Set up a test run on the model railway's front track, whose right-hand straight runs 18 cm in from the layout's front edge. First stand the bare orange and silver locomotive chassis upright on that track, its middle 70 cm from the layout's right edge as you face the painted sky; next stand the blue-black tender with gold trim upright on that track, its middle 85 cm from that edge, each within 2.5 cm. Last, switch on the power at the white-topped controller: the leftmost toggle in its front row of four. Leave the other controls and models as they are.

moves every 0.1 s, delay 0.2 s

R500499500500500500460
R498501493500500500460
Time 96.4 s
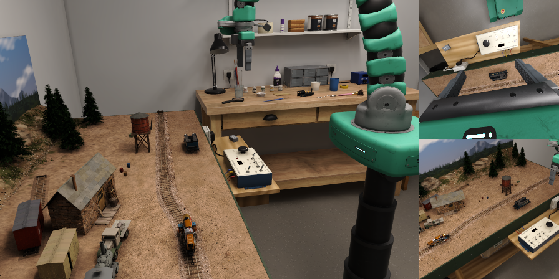C520 R530542564500600500516500401110e580450541

R495505482500499500460
R491510469500496500473
R487514459499493501500
R484515452498490501500
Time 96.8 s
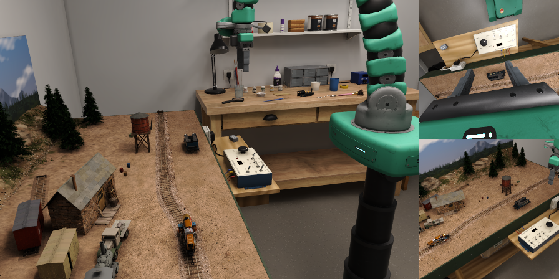C520 R528544559500600500517500401070e579451539

R483515451498487502500
R483515451498484502500
R484516450497483502500
R484516451497482502500
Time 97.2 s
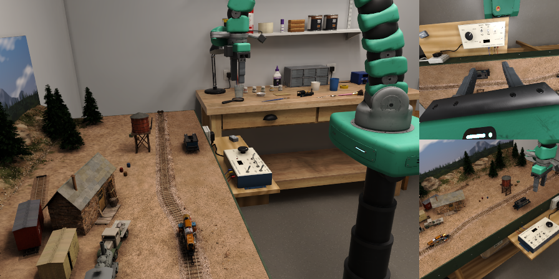C520 R521551538499600499533499406056e574453529

R484516451497482502500
R484517450497483502500
R484517451497483502500
R484516451497482502500
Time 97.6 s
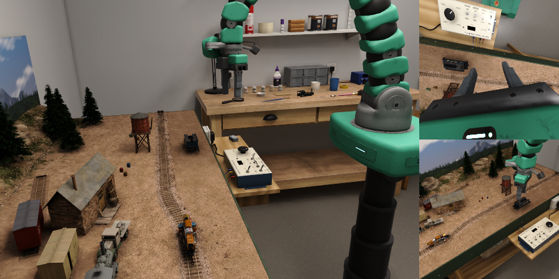C520 R514559516498600495557497418056e567457519

R484515451497482502500
R483516451496483502500
R483516450496483502500
R483516450497482503500
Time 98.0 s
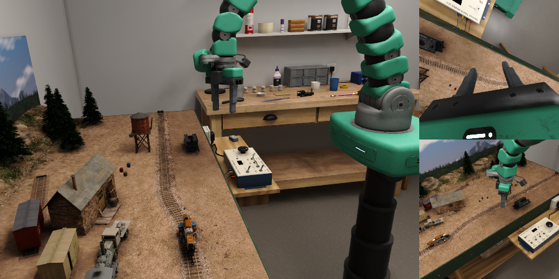C520 R507566495498600491577496436056e558463508

R484516451497482503500
R484517451497483502500
R484516451497483502500
R484516451497482502500
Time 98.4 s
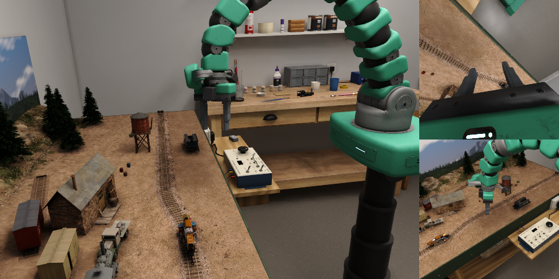C520 R500574473498599487591496459056e549471497

R484516452497482502500
R483516451497483503500
R483516451497483503500
R483515451497484502500
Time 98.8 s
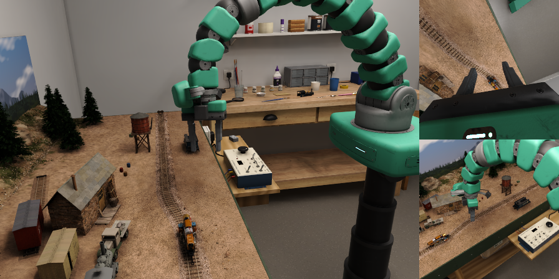C520 R493582451501599484599497485056e540481483

R484517451497485502500
R483516453497488502500
R484514457498492502500
R488512466499495501500
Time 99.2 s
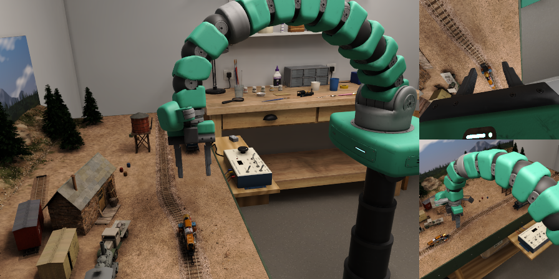C520 R487589430503598481600498508056e533493467

R491507476
R495503488
hold
R500498500499500501500
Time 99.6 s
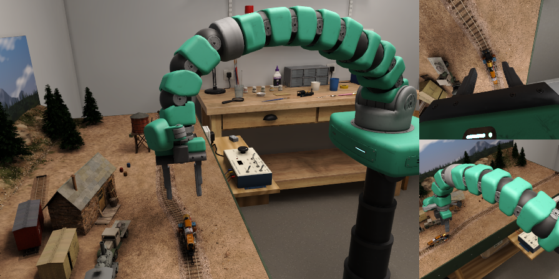C520 R482594416504598480599499514056e529505455

hold
R501499500
hold
hold
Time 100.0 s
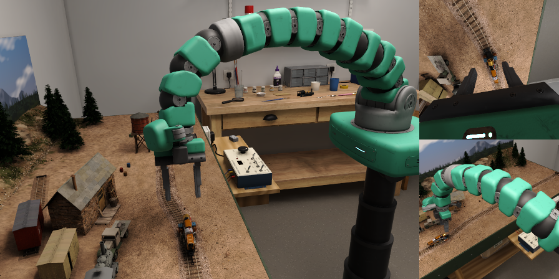C520 R482594416503598479599500514056e529505455

hold
hold
hold
R501497500
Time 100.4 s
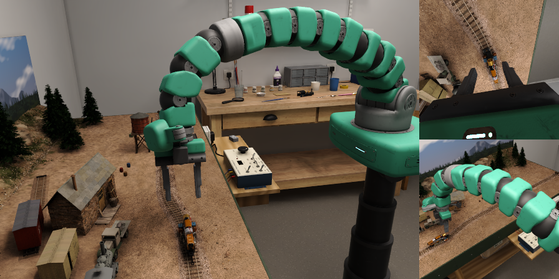C520 R482594416503598479599500514056e529505455

hold
hold
hold
R503502490
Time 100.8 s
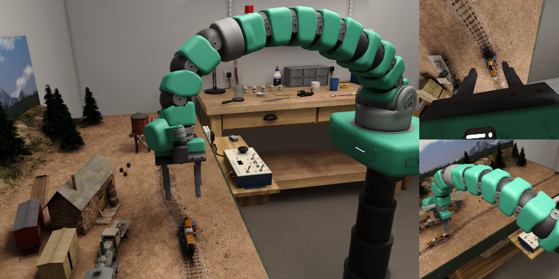C520 R482594416503598479599500514056e529505455

R506506478
R508513467
R508518464
R505521473
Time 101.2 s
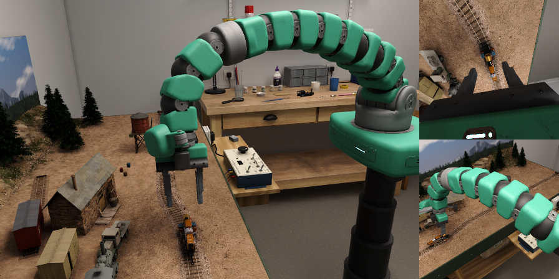C520 R483596409503598479599500514056e530507451

R502520487
R501516497
R501511499
R500504500
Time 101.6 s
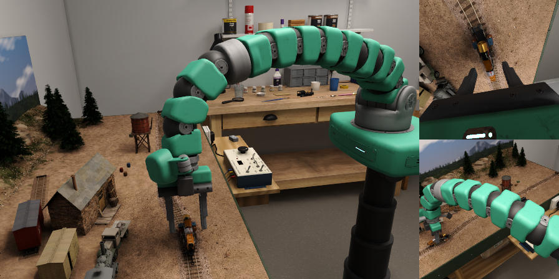C520 R485605400503598480599499514056e530516443

hold
R500498500500500501460
R500498500500500501460
R501498500500500500460
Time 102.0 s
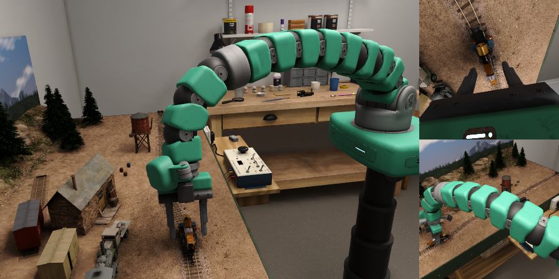C520 R485608399503598479599500514056e530518442

R501498500500500500486
hold
hold
R500499501500500500494
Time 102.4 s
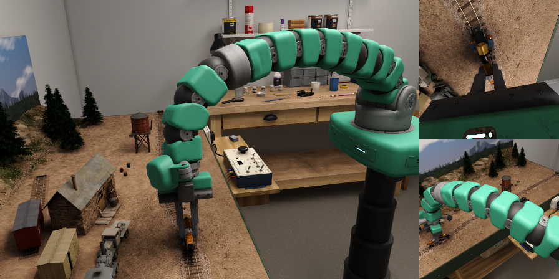C520 R485607399503598479599500515017e530518442

hold
hold
hold
hold
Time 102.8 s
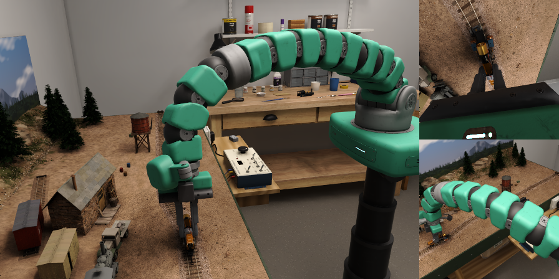C520 R485607399503598479599500515016e530518442

hold
hold
R502487502
R503476508
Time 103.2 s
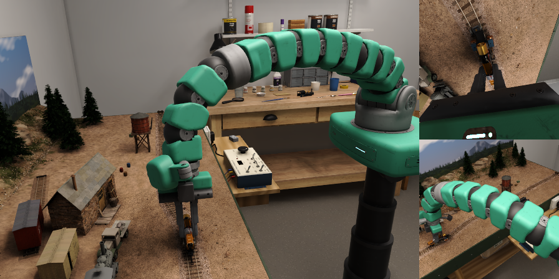C520 R485607399503598479599500515016e530518442

R502473524
R498477540
R495485551500500500500
R495495555
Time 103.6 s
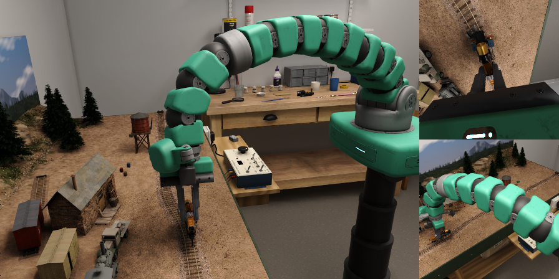C520 R485599407502598479599501514016e531511446

R495498555500500501500
R495500555
R495499555501499501500
R494499555501499501500
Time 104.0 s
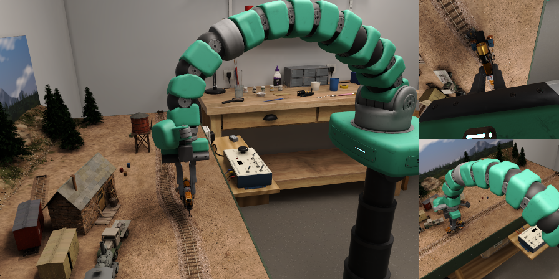C520 R482598430501598478599502514016e529502463

R494498555
R494500555500500501500
R494500554
R494499555
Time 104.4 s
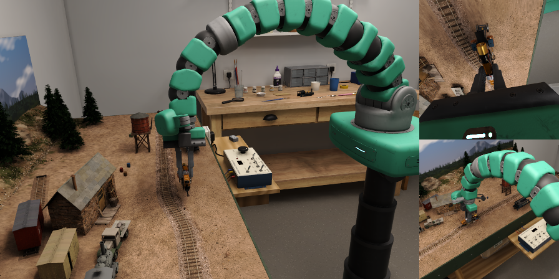C520 R479598455500598479599503515016e527499481

R494499555500500501500
R494499554
R494499555501500502500
R493499554
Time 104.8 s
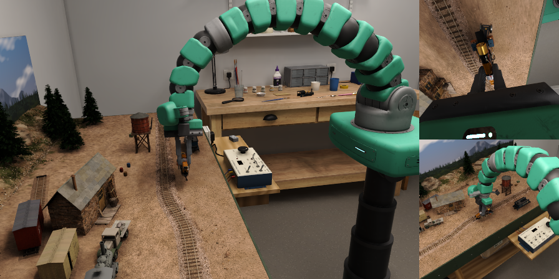C520 R477599479499598478599505515016e526499498

R494499551
R495499547500500500500
R498500534
R499499521
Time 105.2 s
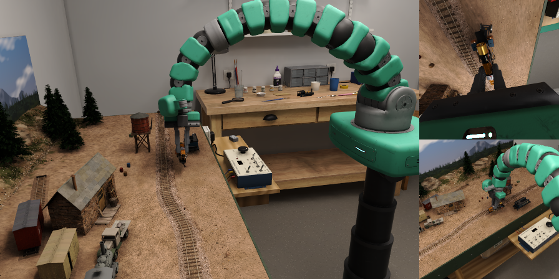C520 R473599502497598478599506515016e526500514

R499499510
hold
hold
hold
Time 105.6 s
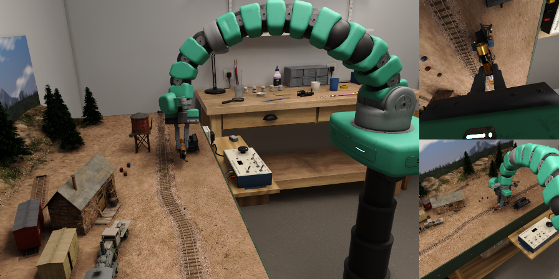C520 R473600510498598478599506515016e525502521

hold
hold
hold
hold
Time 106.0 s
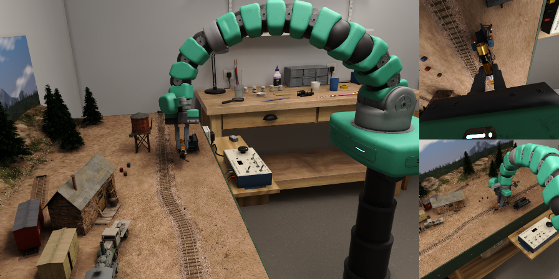C520 R473600510497598478599506515016e525502521

hold
R493498503
R484499507
R475502511
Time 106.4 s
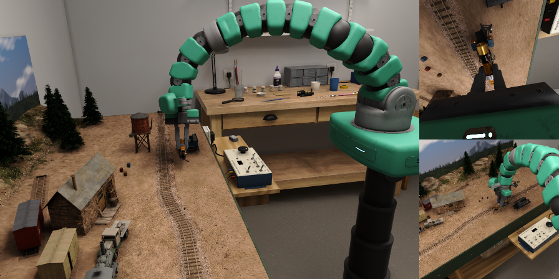C520 R472600510497598478599506515016e525502521

R469502514
R471507512
R477509509
R486508505
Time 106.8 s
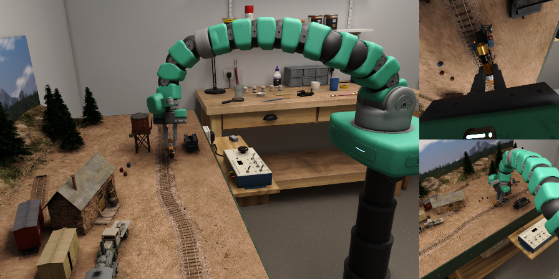C520 R461601515498598478599506515016e518511520

R495507502500500501500
R499502500
hold
hold
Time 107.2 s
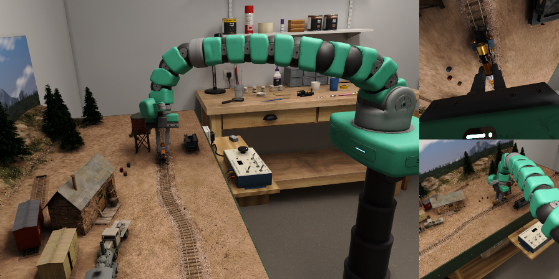C520 R455605516497598478599506516016e513521519

hold
hold
R501498500
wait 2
R501499500
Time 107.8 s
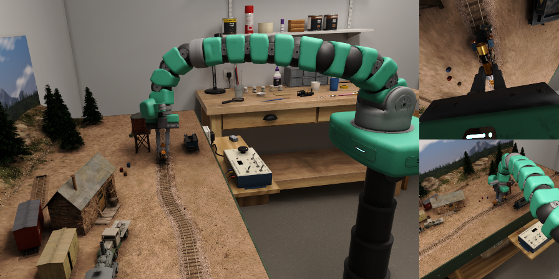C520 R455606516497598478599506515016e513521519

R502501500
R501502500
R501501501
R501500501
hold
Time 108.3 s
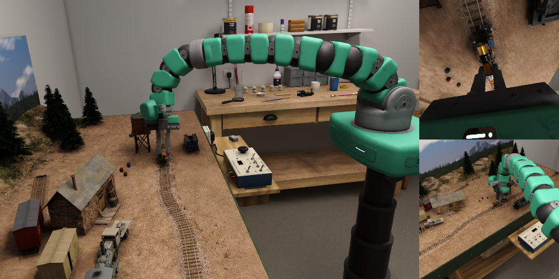C520 R456607516497598478599506515016e513522519

hold
R502498500
hold
R502499500500500500510
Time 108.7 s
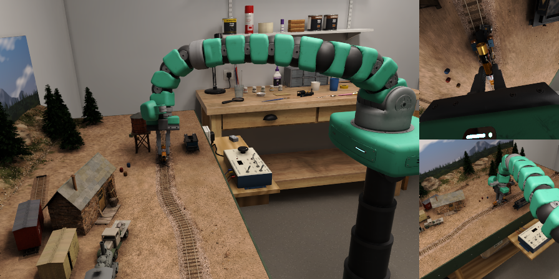C520 R456607516497598478599507516016e513522519

R502499500500500499504
hold
R501498500500500500497
R501498501500500500514
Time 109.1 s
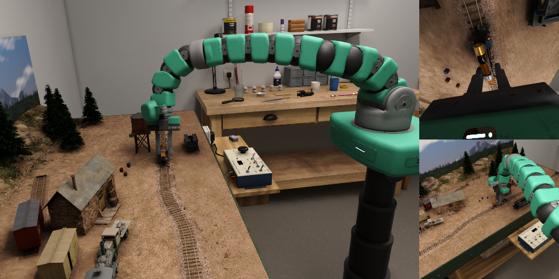C520 R456607516497598478599507516026e514521519

hold
hold
hold
hold
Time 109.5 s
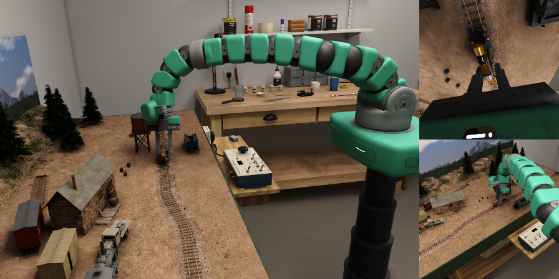C520 R456607517497598478599506516031e513522519

hold
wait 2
R502488500501500500500
R504477502503500500500
R509468510507500501500
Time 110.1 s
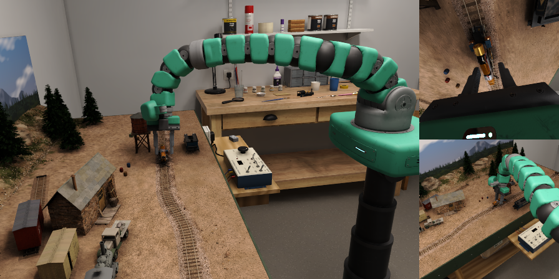C520 R456607517497598478599506516040e513522519

R515468520511500500537
R521479531512500499500
R523491541513500499500
R525499546513500499500
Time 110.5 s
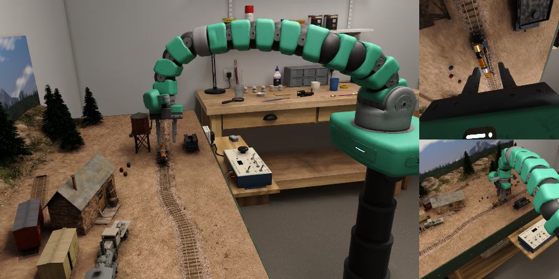C520 R460596521496599488599505516045e518509519

R524499544513500500500
R522499541512500500500
R520498535510500500500
R515499525
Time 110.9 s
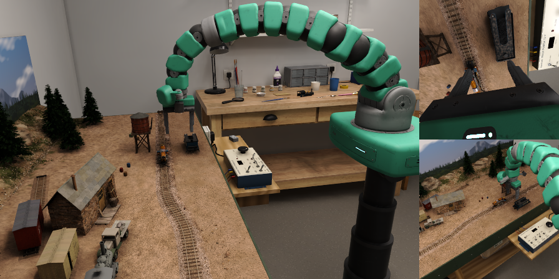C520 R470595540497600508599502516077e524500525

R509499516502500499500
R505499507
hold
hold
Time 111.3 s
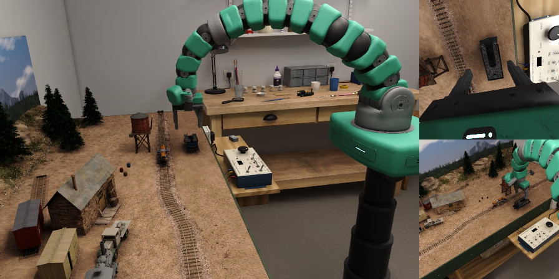C520 R476595552497599517599500516077e528497530

hold
hold
R504510498500501500500
R507521496
R505526497
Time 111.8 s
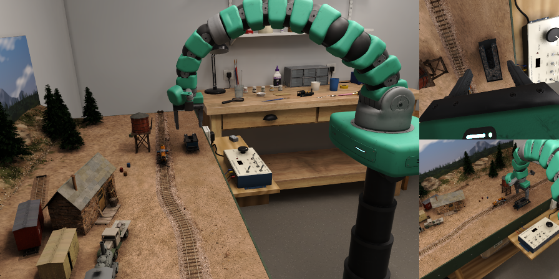C520 R476595552497599517599500516077e528497530

R502524498
R501518500
R500511500
R500504500
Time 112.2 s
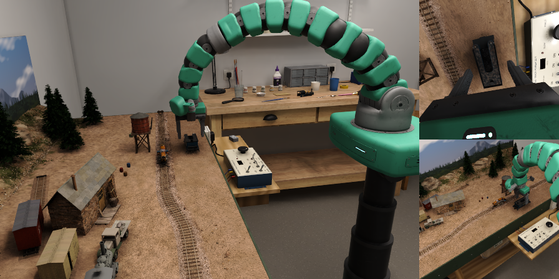C520 R478605551498598517599500515077e526503530

R500500500
hold
R500498501500500501464
hold
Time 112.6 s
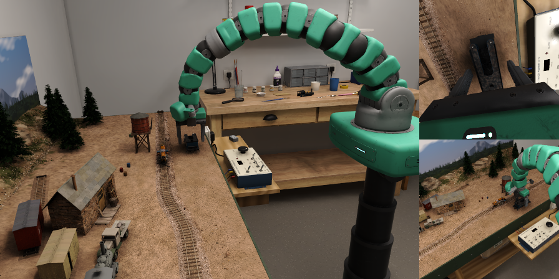C520 R478609551498598517599499515077e525505530

hold
hold
hold
hold
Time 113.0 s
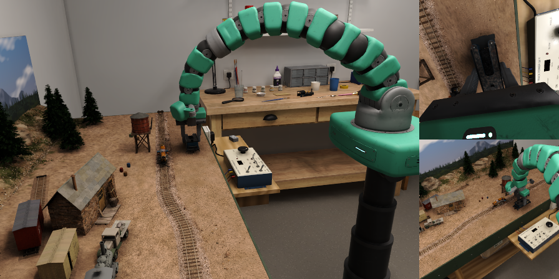C520 R478609551497598517599500516046e526505531

R500499500500500500494
hold
hold
hold
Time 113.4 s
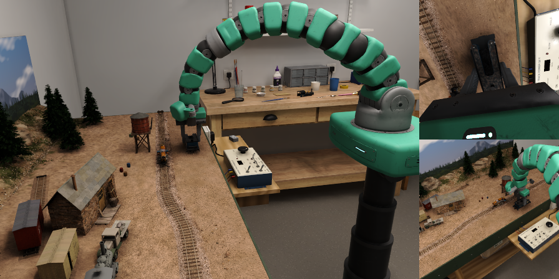C520 R478609551497598517599500515046e526505530

R502489499
R504479495
R505475482
R505478468500500501500
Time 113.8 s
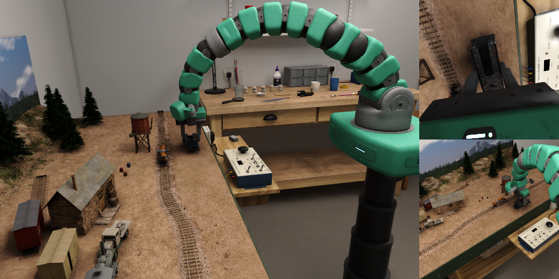C520 R478607551497598517599500516046e526504530

R504485457
R504494453499500501500
R502500450499500501500
R502501451499500502500
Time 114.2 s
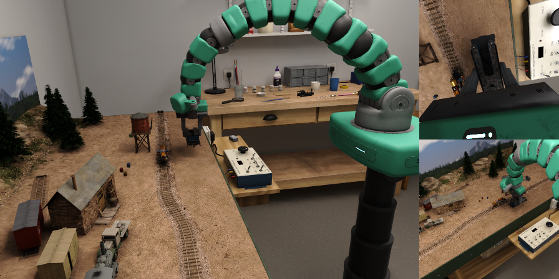C520 R480599539496598518599502516046e529495523

R503501451499500502500e502499470
R504500451e503499468
R503499452500500501500e501500468
R502499452500500502500e502500467
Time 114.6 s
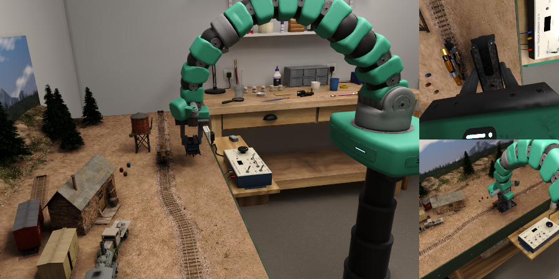C520 R480599517493598517599505516046e530494508

R502501456499500502500
R502500462
R501499473
R501498482
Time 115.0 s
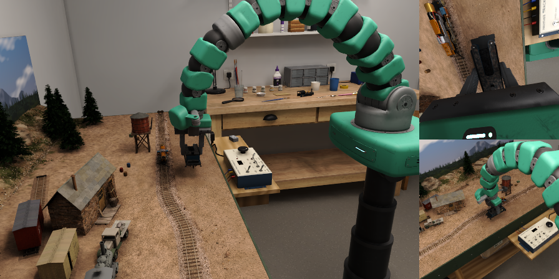C520 R481600496491598517599507516046e531494493

R502499492
hold
hold
hold
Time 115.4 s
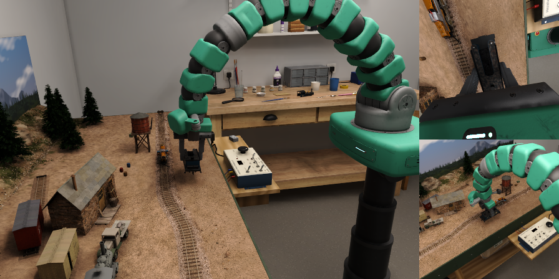C520 R481600487490598516599507516046e532495487

hold
hold
hold
R500498500
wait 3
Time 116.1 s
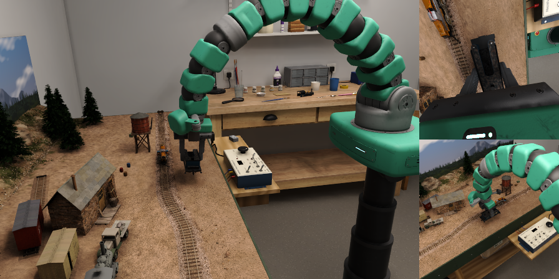C520 R481600487491598516599507516046e531495487

R492499498
R482500495
R470503491
R461503490
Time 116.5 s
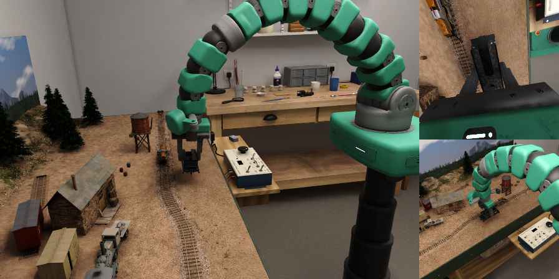C520 R479600487491598516599507515046e531495486

R464506490
R471508493
R483509496
R491507498
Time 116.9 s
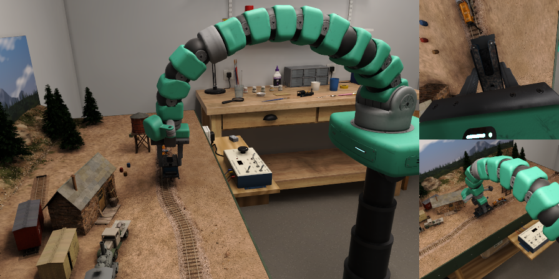C520 R464603482492598516599506515046e522506481

R498504500
hold
hold
hold
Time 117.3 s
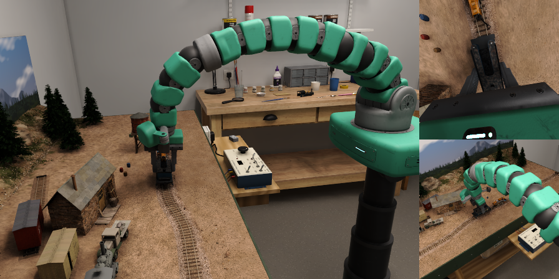C520 R461607481491598516599507516046e519512479

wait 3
R501499500
R502501500500501500508
R502502500
R501502500
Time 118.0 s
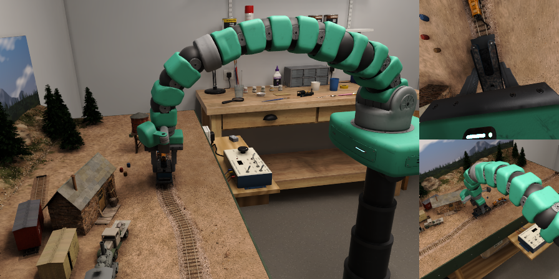C520 R461607481491598516599507516046e519512479

hold
R501499501
R502499501
hold
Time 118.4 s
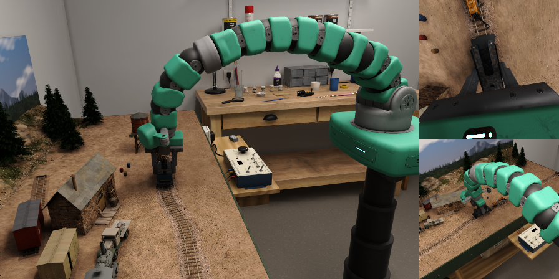C520 R461608481491598516599507515046e519513479

R502499500
hold
hold
R501499500
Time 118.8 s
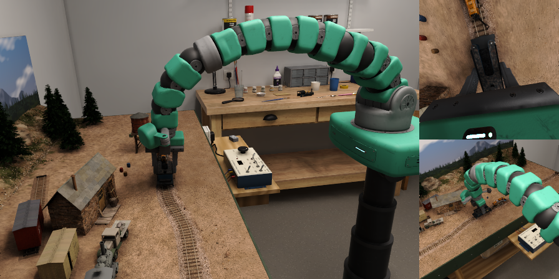C520 R461608481490598516599507515046e519512479

hold
R501499500500500500510
hold
R501499500500500500505
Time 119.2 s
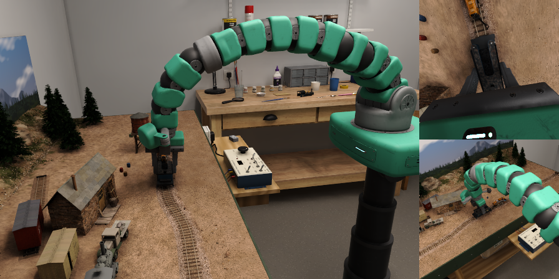C520 R461608481491598516599507515046e519512479

hold
hold
hold
hold
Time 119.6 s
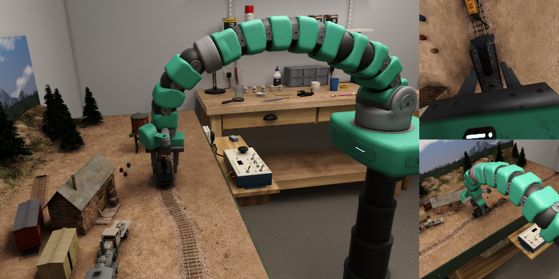C520 R461608481491598516599507515051e519512479

hold
R501498501500500500503
hold
R500498500500500500516
hold
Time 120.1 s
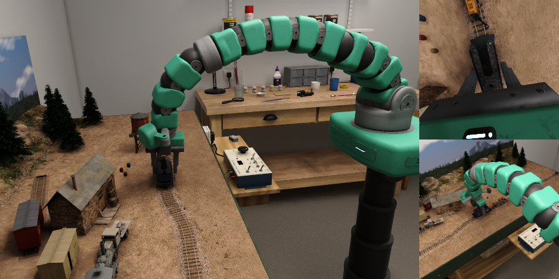C520 R461608481491598516599507515054e519512479

hold
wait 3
R503487501
R506476502
R518469507
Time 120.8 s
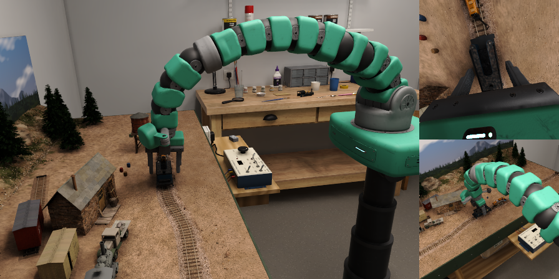C520 R461608481491598516599507515070e519512479

R530471513500500499500
R540480520500500498500
R546492523500500497460
R548498524500500497460
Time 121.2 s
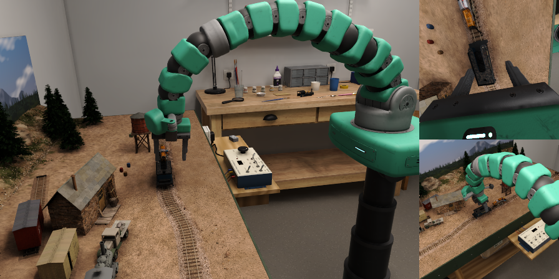C520 R468597485490598516599507515070e525500483

R549498524500501497460
R548498524499501497462
R549501524
R548502524500500497500
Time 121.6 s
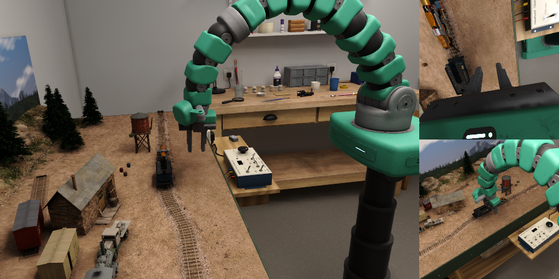C520 R488595495492598516599505515030e536488493

R549505524500500496500
R546508524
R547511524500501497500
R546514523500500497500
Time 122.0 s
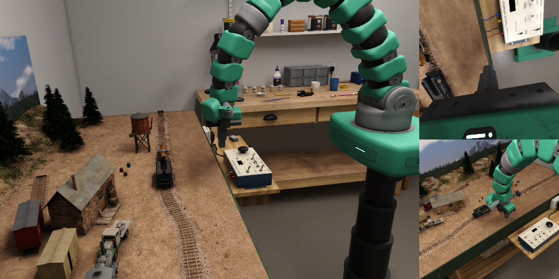C520 R508597505495599515599502515000e546483502

R544516523499500497500
R544519522
R542521522500501498500
R539521520500501498500
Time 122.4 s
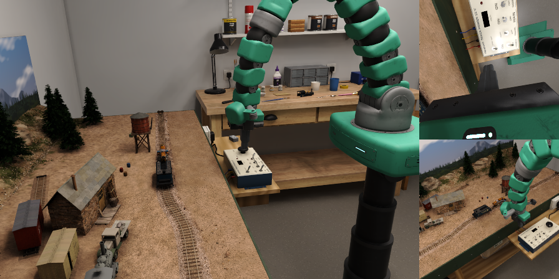C520 R528604516498599515599499515000e553483509

R535520517500500498500
R524515512
R516509508500500499500
R508503504
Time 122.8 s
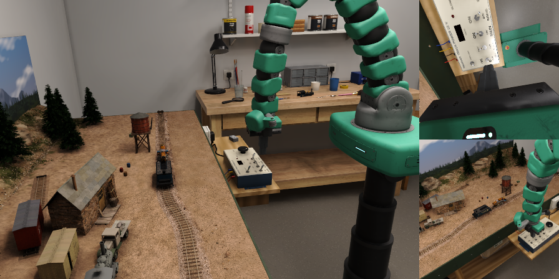C520 R544613524500599515599497515000e555489511

hold
hold
hold
R500499500
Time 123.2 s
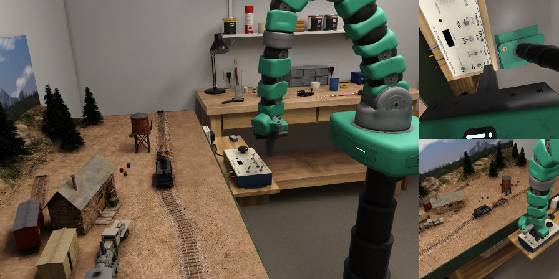C520 R549616526501599515599497515000e555491512

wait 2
R502509500
R503518500
R500519499
R497515498
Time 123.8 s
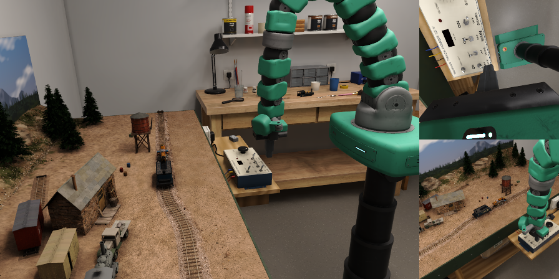C520 R549618526501599515599496515000e553493511

R494509498
R490502498
R489498499
R490498499
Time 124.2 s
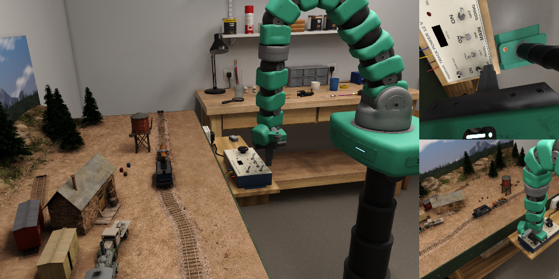C520 R548625526502599515599496515000e549500509

hold
R498501500
hold
hold
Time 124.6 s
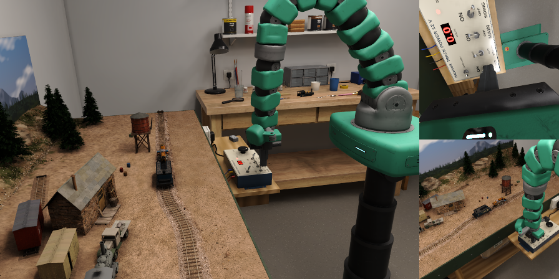C520 R544625525502599515599496515000e547500510

R505486501
R510473502
R509459505
R506451508500499500540
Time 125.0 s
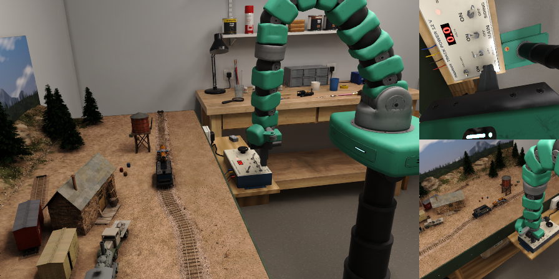C520 R544623525501599515599496515000e549498510

R504448510500500499540
R502453510500500499540
R500465508500500499540
R501477505500500499540
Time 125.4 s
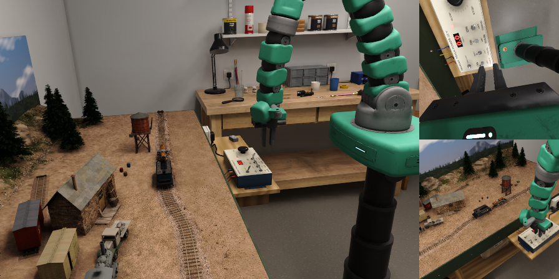C520 R548603528501599515599497515033e563480518

R502489503500500499538
hold
hold
hold
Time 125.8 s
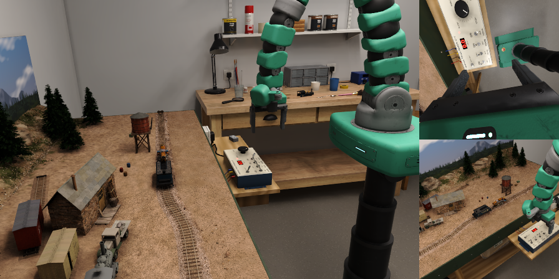C520 R548593531501599514599497516109e571472524

hold
hold
hold
hold
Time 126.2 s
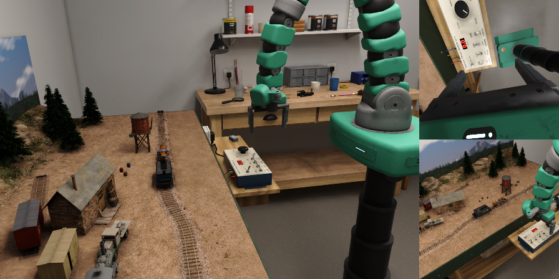C520 R548593531501599514599497515109e571472524

hold
hold
hold
hold
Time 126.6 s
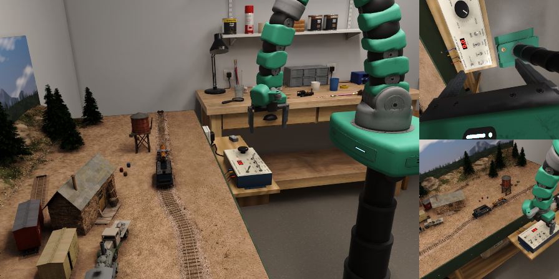C520 R548593531501599514599497515109e571472524

done
